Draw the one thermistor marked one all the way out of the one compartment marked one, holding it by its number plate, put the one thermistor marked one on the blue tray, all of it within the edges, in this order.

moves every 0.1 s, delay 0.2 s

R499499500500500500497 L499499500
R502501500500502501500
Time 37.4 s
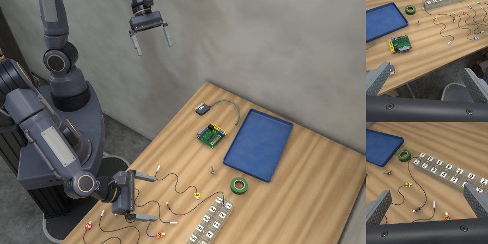C552 R477746373578561512507511401110e390659408 L472720508531567433410497457110e378662552

R507504500500504501491
R513507501499507503500
R518511501499511504493
R521513502499514505500
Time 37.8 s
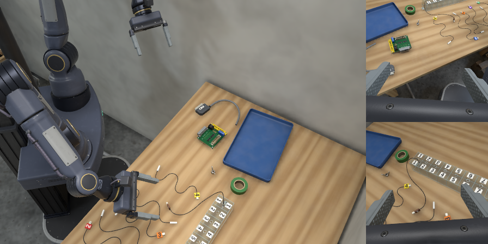C552 R480748372578563508501511401101e391659407 L472720508531567433410497457110e378662552

R522515503499517505492
R520514504498516504500
R513514505499514504500
R509513505500513504492
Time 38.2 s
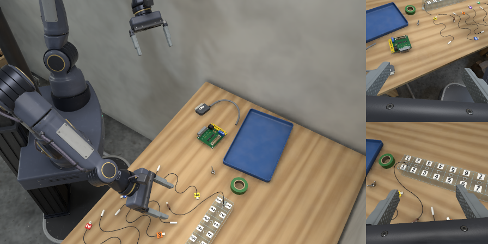C552 R489755374572568489477508403086e394660402 L472720508531567433410497456110e378662552

R510512507499515502500
R510513509499516501493
R507514512499518501500
R502516513499518501492
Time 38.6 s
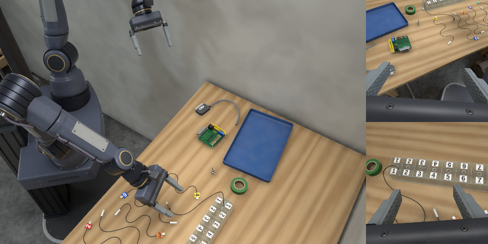C552 R493760377566571476460506409071e400662397 L472720508531567433410497456110e378662552

R498516515498518501500
R494516516498519500493e533509493
R490516518497519500500e535510496
R487516521497518499492
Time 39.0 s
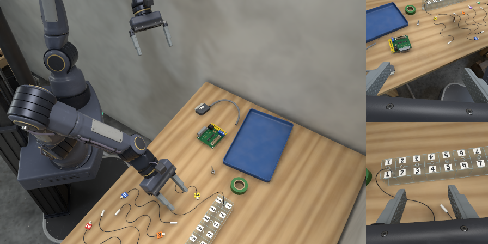C552 R493767382557571458437504422056e411666392 L472720508531567433410497456110e378662552

R483516521496518499500
R479514522495518499494
R477514522495517499500
R478512520495515499500
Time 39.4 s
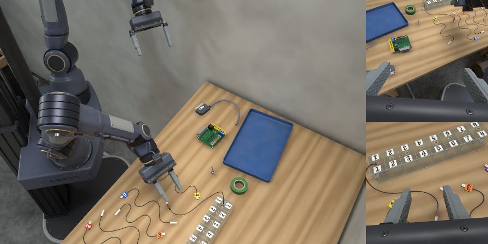C552 R486774392543567439418501443042e427671392 L472720508531567433410497456110e378662552

R482509516496511499500
R486506512497508499500
R491504506499505499500
R496501502500502500497
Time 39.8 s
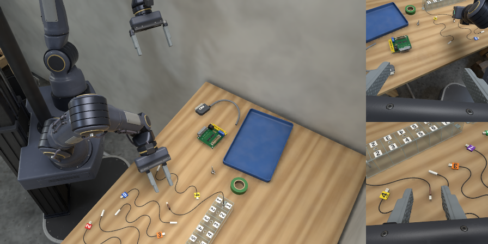C552 R479778398535563431411500455042e441677397 L472720508531567433410497456110e378662552

R499500500500501500497
R500499500500500500497
hold
L499500500
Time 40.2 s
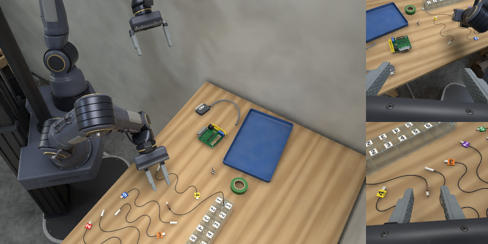C552 R479778399534563430410500457039e442678398 L472720508531567433410497456110e378662552

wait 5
R498499500
hold
hold
hold
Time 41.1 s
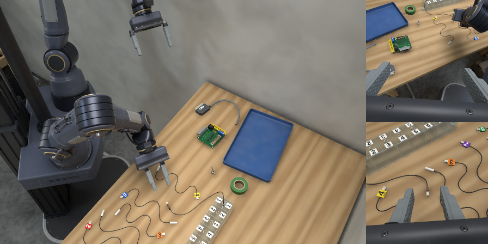C552 R478778399534563430410500457039e442677397 L472720508531567433410497456110e378662552

R501506497500500500497
R503514493500500500489
R506524487
R507529485500499500492
R507529484
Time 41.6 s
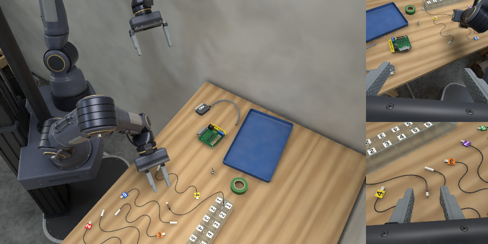C552 R480782397534563430410500457028e446681397 L472720508531567433410497456110e378662552

R506524485
R505518488
R504513491
R502507495
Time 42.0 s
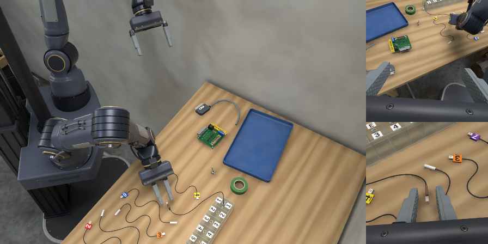C552 R483794390534563430410500456026e452689394 L472720508531567433410497456110e378662552

hold
R499499500
R499499500500500500474
hold
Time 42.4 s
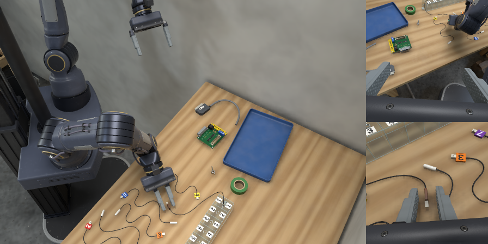C552 R484796388534563430410500456026e453690394 L472720508531567433410497456110e378662552

hold
hold
hold
hold
hold
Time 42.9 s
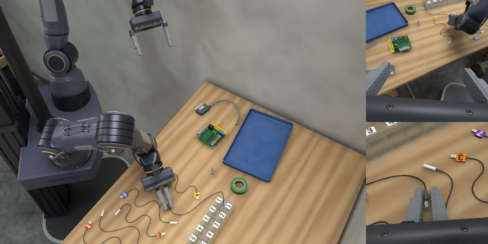C552 R484796388534563430410500456005e453690394 L472720508531567433410497456110e378662552

hold
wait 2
R502490501
R505480501500499500500
R511467501499497499500
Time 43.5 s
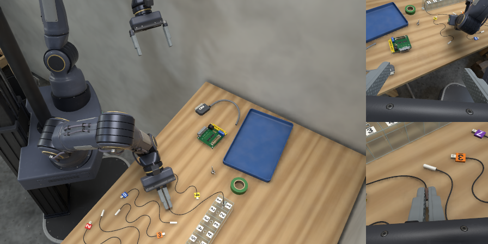C552 R484795389534563430410500456004e453689394 L472720508531567433410497456110e378662552

R517460501499494499500
R524454502499490499500
R531452502499485499500
R535452503498482498500
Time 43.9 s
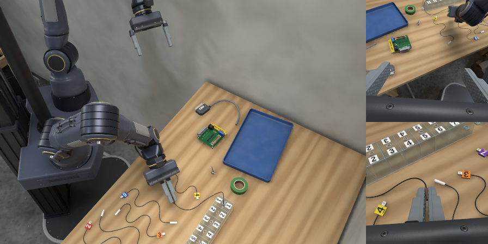C552 R491779389540562433414500449004e440678394 L472720508531567433410497457110e378662552

R535452503498482498500
R536451504498481497500
R535452504498481497500
R534452504498481498500
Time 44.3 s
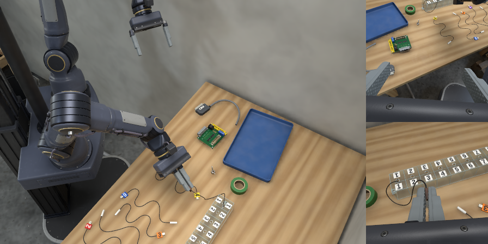C552 R508757391560559446433500426004e425670394 L472720508531567433410497457110e378662552

R531451504498483498500
R526450503499486498500
R519450502499489499500
R510451501
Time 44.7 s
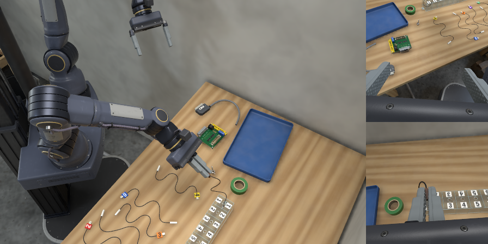C552 R519740392571557458449500414004e415666394 L472720508531567433410497457110e378662552

R503452501500497499500
R500459501
R499465501
R499471500
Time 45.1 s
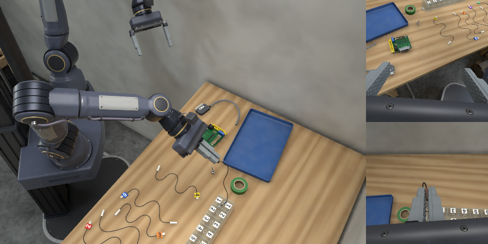C552 R522721393574556463455500411004e407663396 L472720508531567433410497457110e378662552

R499474500
R499475500
R499475500
R498475500
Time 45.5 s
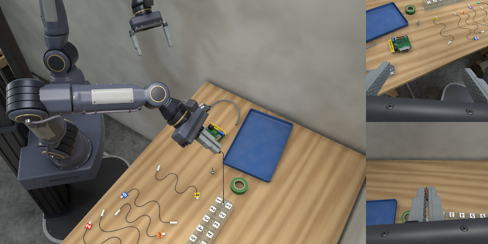C552 R522709393573557463454500411005e404663396 L472720508531567433410497456110e378662552

R497479501
R499487500
hold
hold
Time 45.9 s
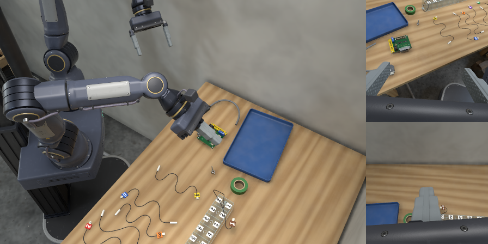C552 R522702393574556463455500411000e403663396 L472720508531567433410497456110e378662552

hold
hold
R499499500
hold
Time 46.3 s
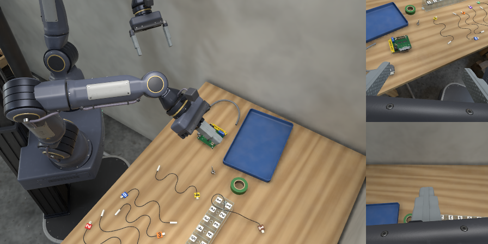C552 R522702393574556462455500411000e403663396 L472720508531567433410497456110e378662552

hold
hold
hold
hold
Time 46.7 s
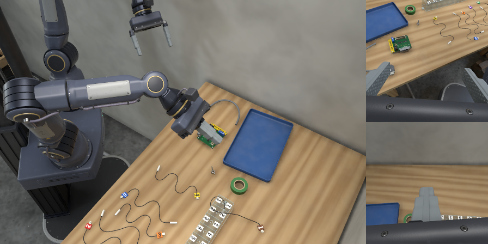C552 R522702393574556462454500411000e403663396 L472720508531567433410497456110e378662552

hold
hold
hold
hold
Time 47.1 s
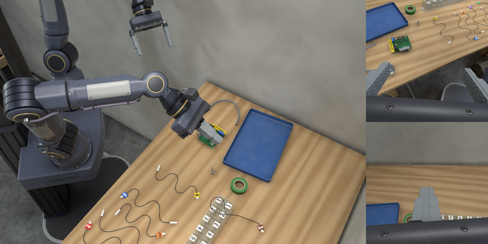C552 R522702393574556462454500411000e403663396 L472720508531567433410497456110e378662552

hold
hold
hold
hold
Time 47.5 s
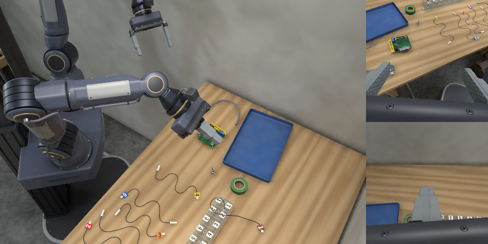C552 R522702393574556462454500411000e403663396 L472720508531567433410497456110e378662552

hold
hold
hold
hold
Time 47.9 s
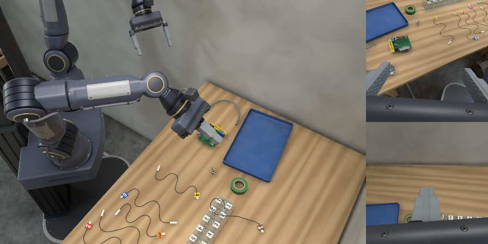C552 R522702393574556462454500411000e403663396 L472720508531567433410497456110e378662552

hold
hold
hold
hold
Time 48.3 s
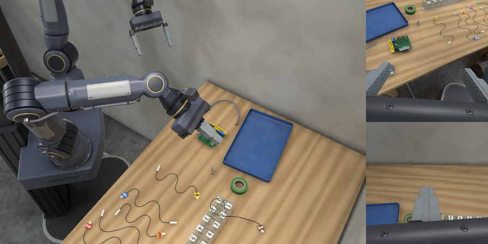C552 R522702393574556462454500411000e403663396 L472720508531567433410497456110e378662552

hold
hold
hold
hold
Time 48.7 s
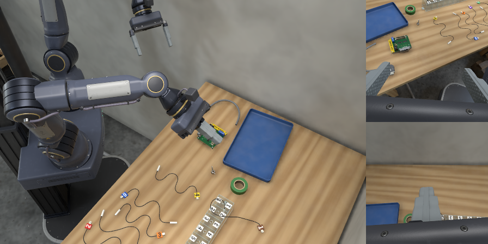C552 R522702393574556462454500411000e403663396 L472720508531567433410497456110e378662552

hold
hold
hold
hold
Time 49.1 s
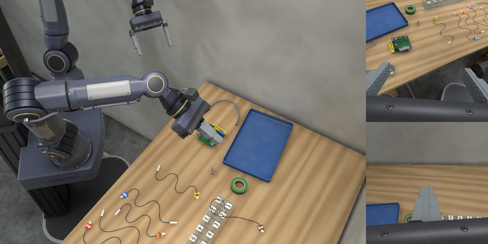C552 R522702393574556462454500411000e403663396 L472720508531567433410497456110e378662552

R502506499500502500500
R506514497501505501510
R511525495502508501508
R515532493502510501510
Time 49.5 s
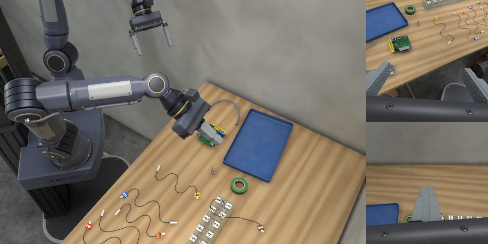C552 R524705392572557460452500412000e406663396 L472720508531567433410497456110e378662552

R519540491503512502500
R521543490503513502507
R521546490503514503500
R520545491503514502504
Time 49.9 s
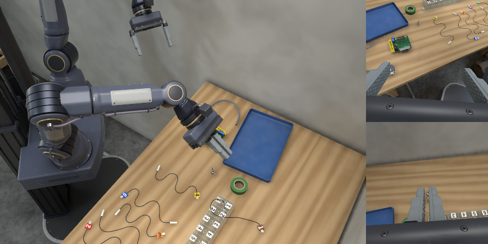C552 R532721389563560452438502421016e421667395 L472720508531567433410497456110e378662552

R521545491503515502500
R521545491503514502505
R521546491503514503500
R520545491503514502505
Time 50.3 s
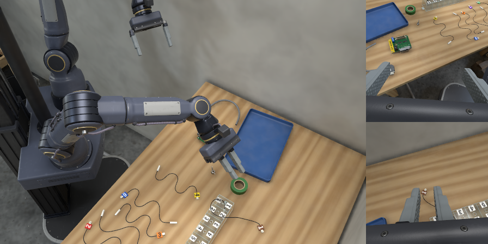C552 R542742384548565442422503438025e440677397 L472720508531567433410497456110e378662552

R521546491503515502500
R521545491503514502505
R521546492503514502500
R519544492503514502504
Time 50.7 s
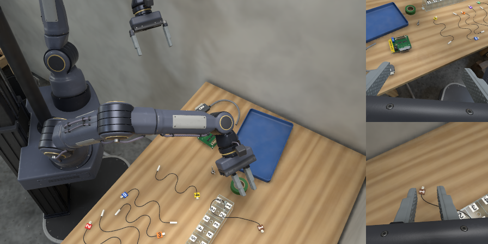C552 R550759381535569437412502453035e458691401 L472720508531567433410497456110e378662552

R518540493502513502500
R516535493502511502500
R512526496501507501500
R507517497501505500500
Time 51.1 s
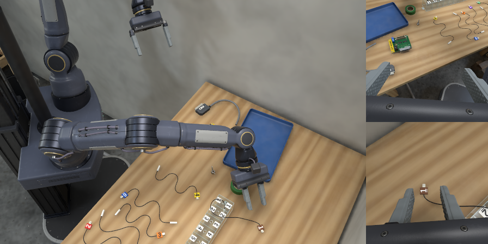C552 R558777378520572434404500471039e471712406 L472720508531567433410497456110e378662552

R503507499
R500502499500501500500
hold
hold
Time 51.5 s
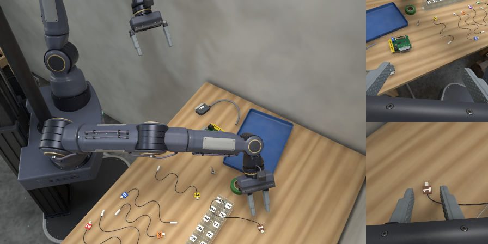C552 R560782377517573434403500475039e474720409 L472720508531567433410497456110e378662552

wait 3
R500498501
hold
hold
R498499500
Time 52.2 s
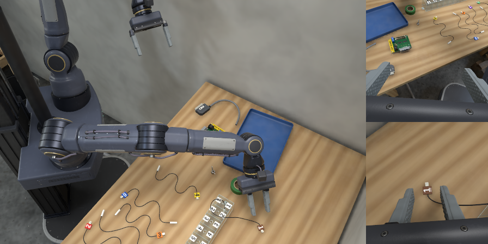C552 R560781377517573434403500475039e474720409 L472720508531567433410497456110e378662552

hold
R499502498
R500508495
R501516492500499500497
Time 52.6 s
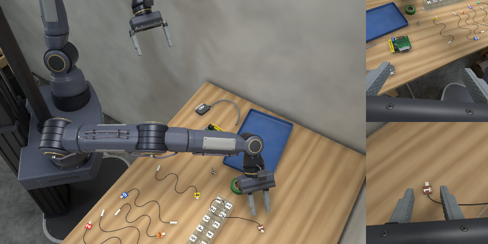C552 R560782377517573434403500475039e474720409 L472720508531567433410497456110e378662552

R502523489
R502525487500499500500
R502523488
R501517491
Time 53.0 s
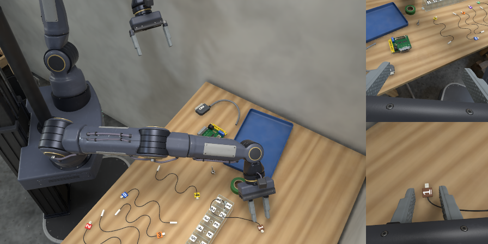C552 R561790373517573434403500474036e476727408 L472720508531567433410497456110e378662552

R500514493
R500509495
R500504498
hold
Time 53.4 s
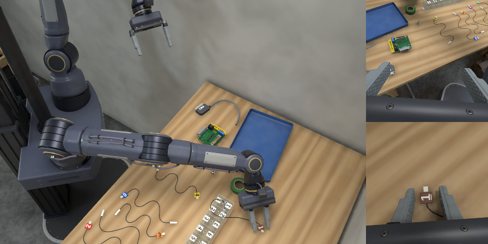C552 R562797369517573434403500474036e476732407 L472720508531567433410497456110e378662552

hold
R498499500500500499464
hold
hold
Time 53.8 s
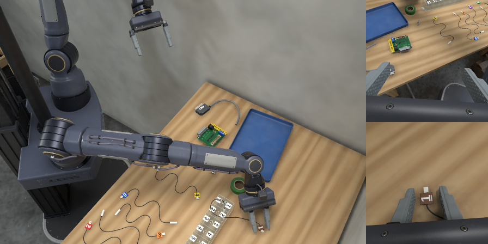C552 R562797369518573434403500474036e476732407 L472720508531567433410497456110e378662552

hold
R500499501
hold
hold
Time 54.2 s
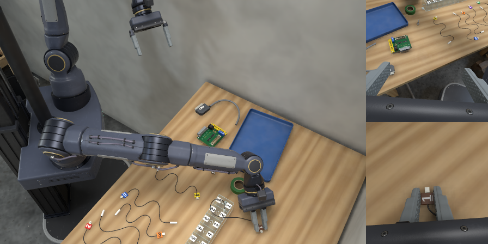C552 R562797369518573434403500474019e476732407 L472720508531567433410497456110e378662552

hold
R498490501
R497481501500499500500
R495469502
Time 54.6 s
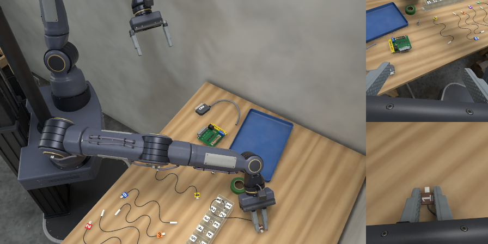C552 R562796369518573434403500474019e476731407 L472720508531567433410497456110e378662552

R493462503500497500500
R490455506500493500500
R486453508500489500500
R482455510499485500500
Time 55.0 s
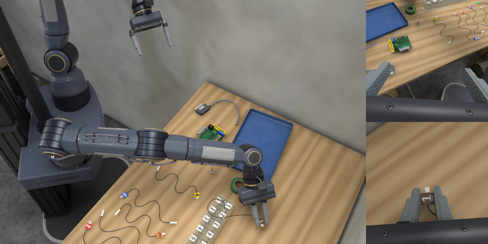C552 R559779371523573435406501467019e472717403 L472720508531567433410497457110e378662552

R481458511499483500500
R480459513499482499500
R481459513500481499500
R480458513499481500500
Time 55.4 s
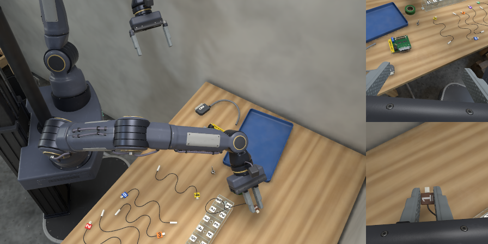C552 R553764375537572441415501448019e459695397 L472720508531567433410497457110e378662552

R480459513499481500500
R481459514499481500500
R481457513500482499500
R482456512500484499500
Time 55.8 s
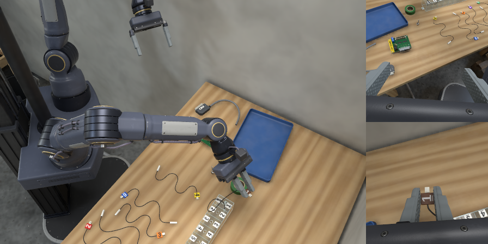C552 R545748381552570452432500427019e442680392 L472720508531567433410497457110e378662552

R484456510499487500500
R490457507499491500500
R495460503
R498465501
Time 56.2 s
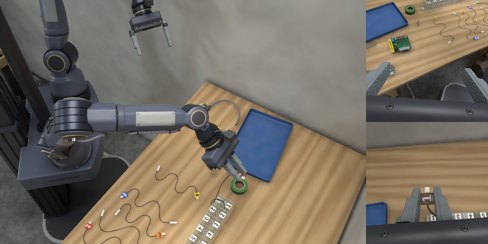C552 R539728385561570463448500415019e428672391 L472720508531567433410497457110e378662552

R499471500
R499477500500500500500
R499480500
R499483500
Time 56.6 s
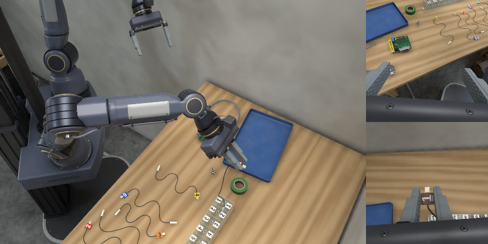C552 R539717385561570463448500414019e426671392 L472720508531567433410497456110e378662552

R499486500
R499491500
hold
hold
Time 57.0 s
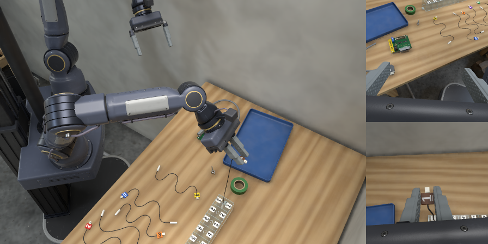C552 R539712385561570463448500415019e426671392 L472720508531567433410497456110e378662552

hold
R500499502501500501500
R501500503502500502500
R501500504502500503500
R500498503502500503500
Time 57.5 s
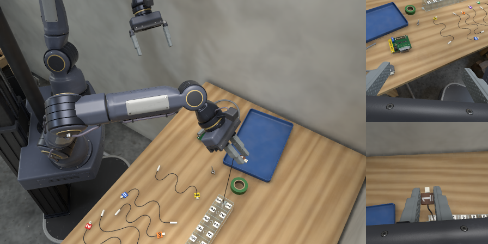C552 R540712386560571464448500415019e427671392 L472720508531567433410497456110e378662552

R499496502
R499495500
R499494500
R499493500
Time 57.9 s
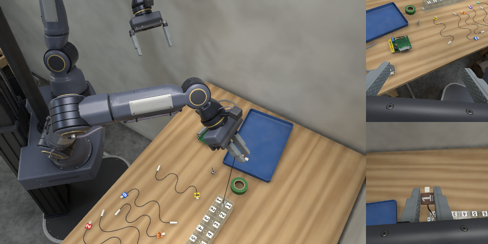C552 R540712386558574465448500415019e429672392 L472720508531567433410497456110e378662552

hold
hold
hold
R498501500
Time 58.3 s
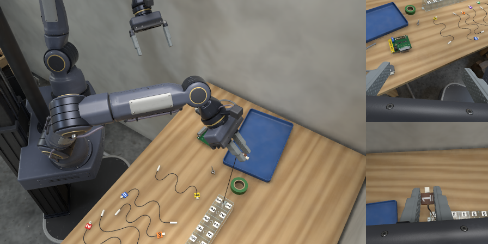C552 R540710386558574465448500415019e429672392 L472720508531567433410497456110e378662552

R498504500
R499507501
R499509502
R499509501
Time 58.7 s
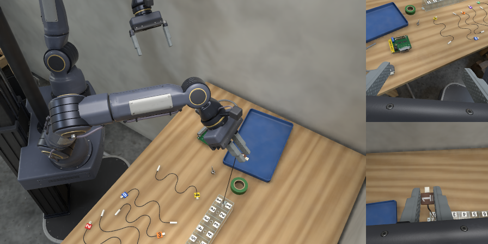C552 R540712386558573465448500415019e429672392 L472720508531567433410497456110e378662552

R499506500
hold
hold
hold
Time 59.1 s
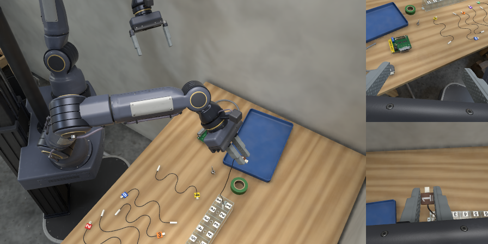C552 R540715386558573465448500415019e429672392 L472720508531567433410497456110e378662552

hold
hold
hold
hold
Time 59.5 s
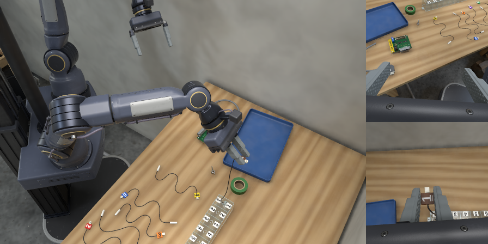C552 R540715386558573465448500415019e429672392 L472720508531567433410497456110e378662552

hold
hold
hold
hold
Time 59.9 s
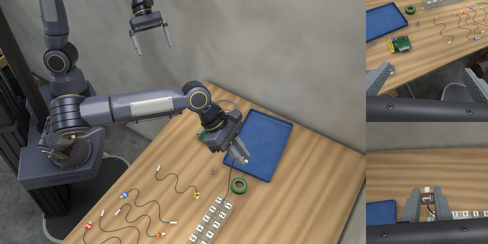C552 R540715386558573465448500415019e429672392 L472720508531567433410497456110e378662552

hold
hold
hold
hold
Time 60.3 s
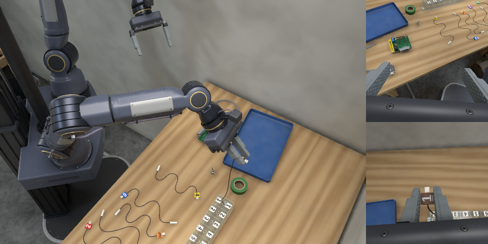C552 R540715386558573465448500415019e429672392 L472720508531567433410497456110e378662552

hold
hold
R499498500
R499496499
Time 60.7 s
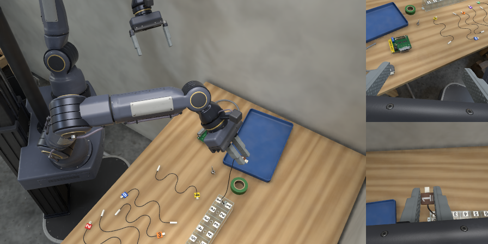C552 R540715386558573465448500415019e429672392 L472720508531567433410497456110e378662552

R499494499
R498491500
R498489500
R499489500
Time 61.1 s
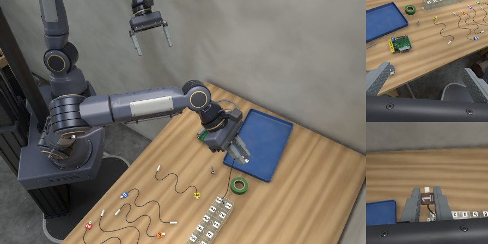C552 R540713386558574465448500414019e429672392 L472720508531567433410497456110e378662552

R499493500
hold
hold
hold
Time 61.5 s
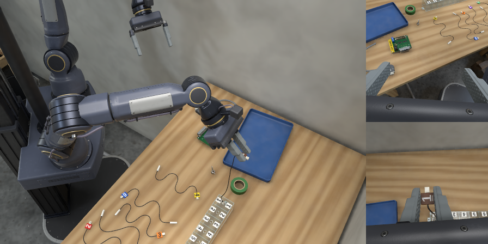C552 R540710386558574465448500414019e429672392 L472720508531567433410497456110e378662552

hold
R499495500
R499490500
R499484501
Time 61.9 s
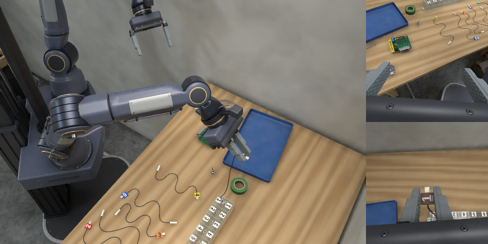C552 R540710386558573465448500415019e429672392 L472720508531567433410497456110e378662552

R499481501
R499480501
R499482501500499500500
R500487504500498500500
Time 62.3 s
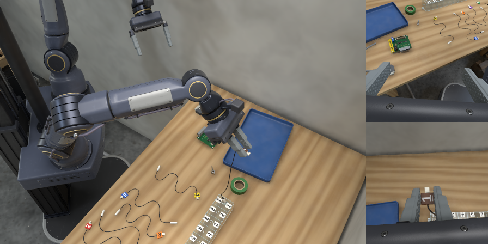C552 R540703386558574465448500415019e430672393 L472720508531567433410497456110e378662552

R502491507500497499500
R504496511500495499500
R505499514500494499500
R506501519500491498500
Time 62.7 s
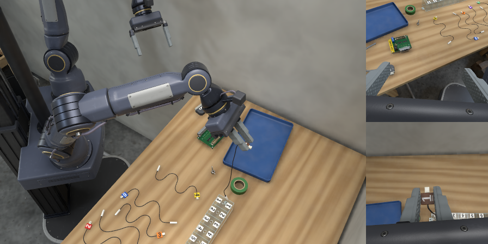C552 R541699389560573468452501412019e430672394 L472720508531567433410497456110e378662552

R508501523500489498500
R510501527500487498500
R512501532500486498500
R513502536500484497500
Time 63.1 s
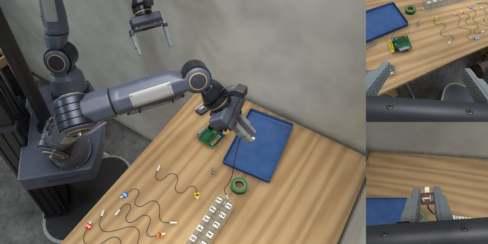C552 R545700397566572477465501406019e431673394 L472720508531567433410497456110e378662552

R513501537500482496500
R513502538500481497500
R514502540500481497500
R514502541500481497500
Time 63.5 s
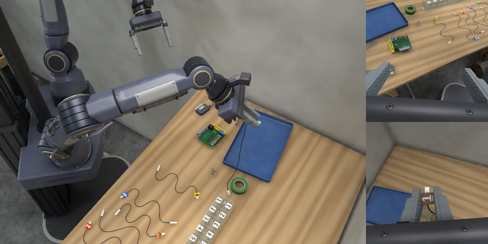C552 R551701413572569494489502401019e435675394 L472720508531567433410497456110e378662552

R514502541500480497500
R513502539501481496500
R512503539501481496500
R511506536500483497500
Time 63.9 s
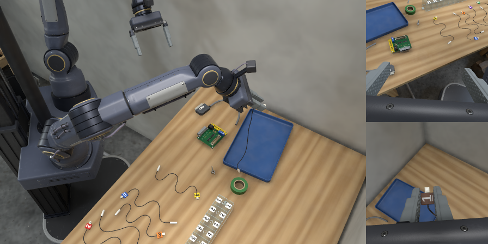C552 R557702430574566514517502401019e442679394 L472720508531567433410497456110e378662552

R510510533500484497500
R509515530500486498500
R508519525500488498500
R507524522500490498500
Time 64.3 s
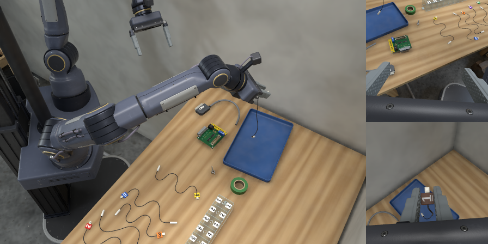C552 R562707443571563531539501408019e450686395 L472720508531567433410497456110e378662552

R507528519500492498500
R508534517500494499500
R509538516500496500500
R510542514500497500500
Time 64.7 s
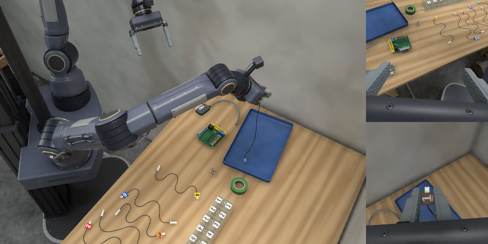C552 R565719452568562539550500413019e456692395 L472720508531567433410497456110e378662552

R511545514500498500500
R513546513500498500500
R515546516
R517545517499499501500
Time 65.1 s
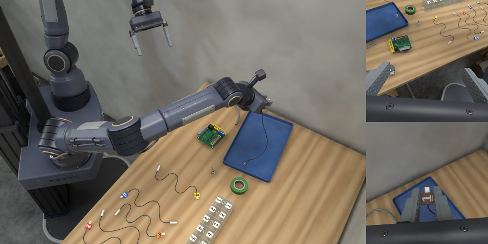C552 R570737458566562541553500415019e462701396 L472720508531567433410497456110e378662552

R518546519499498501500
R518545519
R516543518500499500500
R513542518500499500500
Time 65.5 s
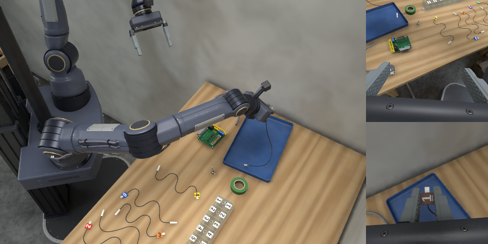C552 R578756465564564543555500417019e471714403 L472720508531567433410497456110e378662552

R510540517500499500500
R507540516499499500500
R505538515
R502535513
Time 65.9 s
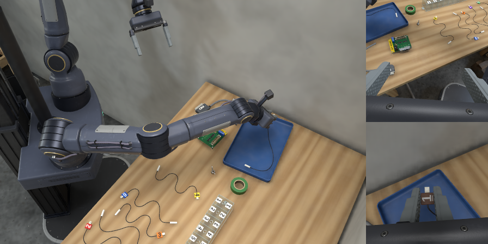C552 R583774472563564543557500418019e476727412 L472720508531567433410497456110e378662552

R500532511500500500500
R498527509
R496524507
R496518505
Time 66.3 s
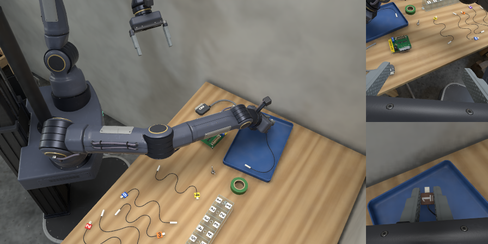C552 R584788477563564543557500418019e478735417 L472720508531567433410497456110e378662552

R496515504
R497510503
R497508503
R498503501
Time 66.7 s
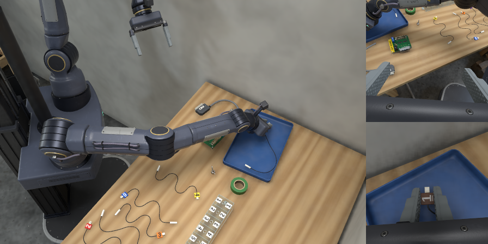C552 R583794479563564543557500418019e478739417 L472720508531567433410497456110e378662552

R498501501
hold
hold
hold
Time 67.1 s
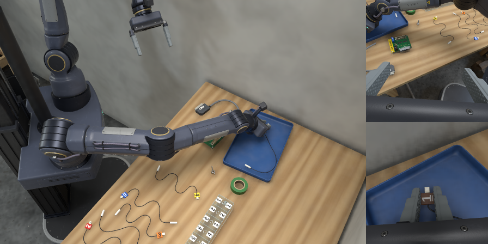C552 R583796480563564543557500418019e478739418 L472720508531567433410497456110e378662552

hold
hold
R499500499
hold
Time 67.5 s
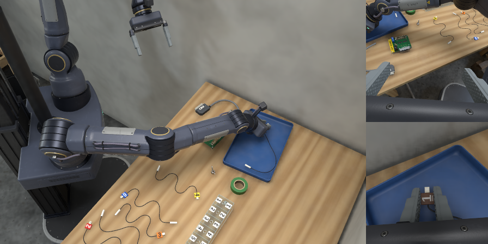C552 R583796480563564543557500418019e478739418 L472720508531567433410497456110e378662552

hold
R496499503
R492498506e500491501
R488498510e500487502
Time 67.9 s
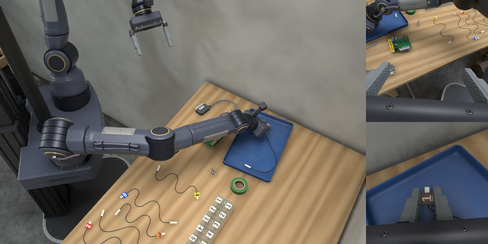C552 R582796480563564543557500418019e478739418 L472720508531567433410497456110e378662552

R488499511
R489501509
R492500506
hold
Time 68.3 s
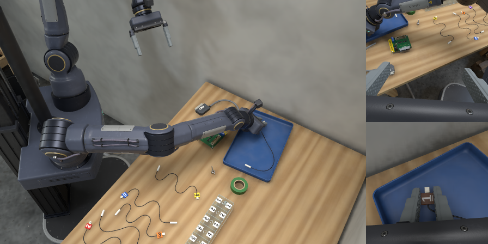C552 R578796484563564543557500418019e478734418 L472720508531567433410497456110e378662552

hold
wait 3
R499500501500500500523
hold
hold
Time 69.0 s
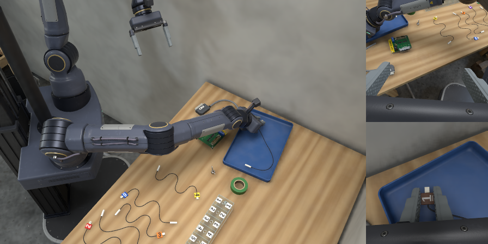C552 R577796484563564543557500418019e478733418 L472720508531567433410497456110e378662552

R499498499
hold
R499498499
R498494499
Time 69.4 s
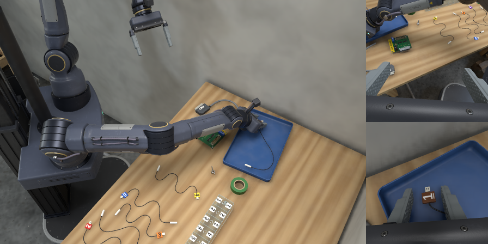C552 R577796484563565543557500418042e478733418 L472720508531567433410497456110e378662552

R495487498
R492477495
R488466492
R487459490
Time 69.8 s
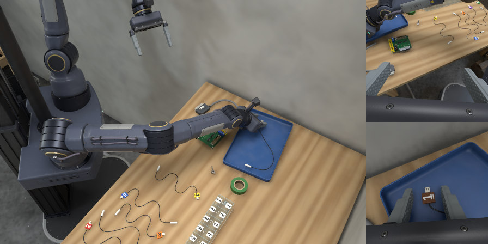C552 R576793484563564543557500418042e477728416 L472720508531567433410497456110e378662552

R486459491
R488465493
R491473494
R494483496
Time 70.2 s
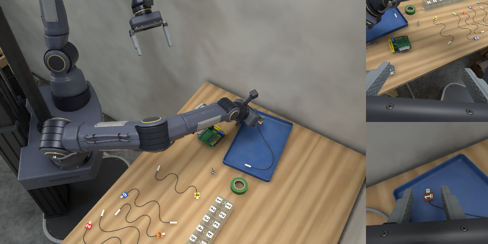C552 R571776480563564543557500418042e473715410 L472720508531567432410497457110e378662552

hold
hold
R499499500
hold
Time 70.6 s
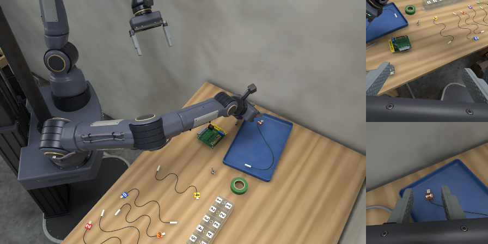C552 R569772479563564543557500418042e472712409 L472720508531567433410497456110e378662552

hold
hold
hold
hold
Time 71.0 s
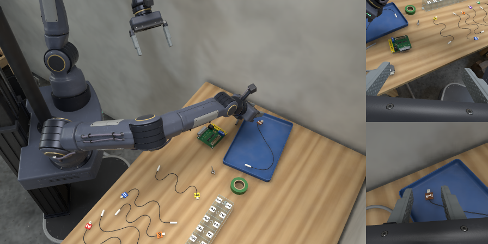C552 R569771479563564543557500418042e472712409 L472720508531567433410497456110e378662552

hold
hold
hold
hold
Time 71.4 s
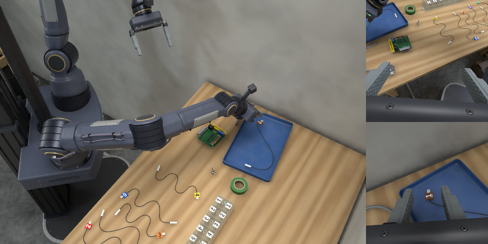C552 R569771479563564543557500418042e472712409 L472720508531567433410497456110e378662552

done
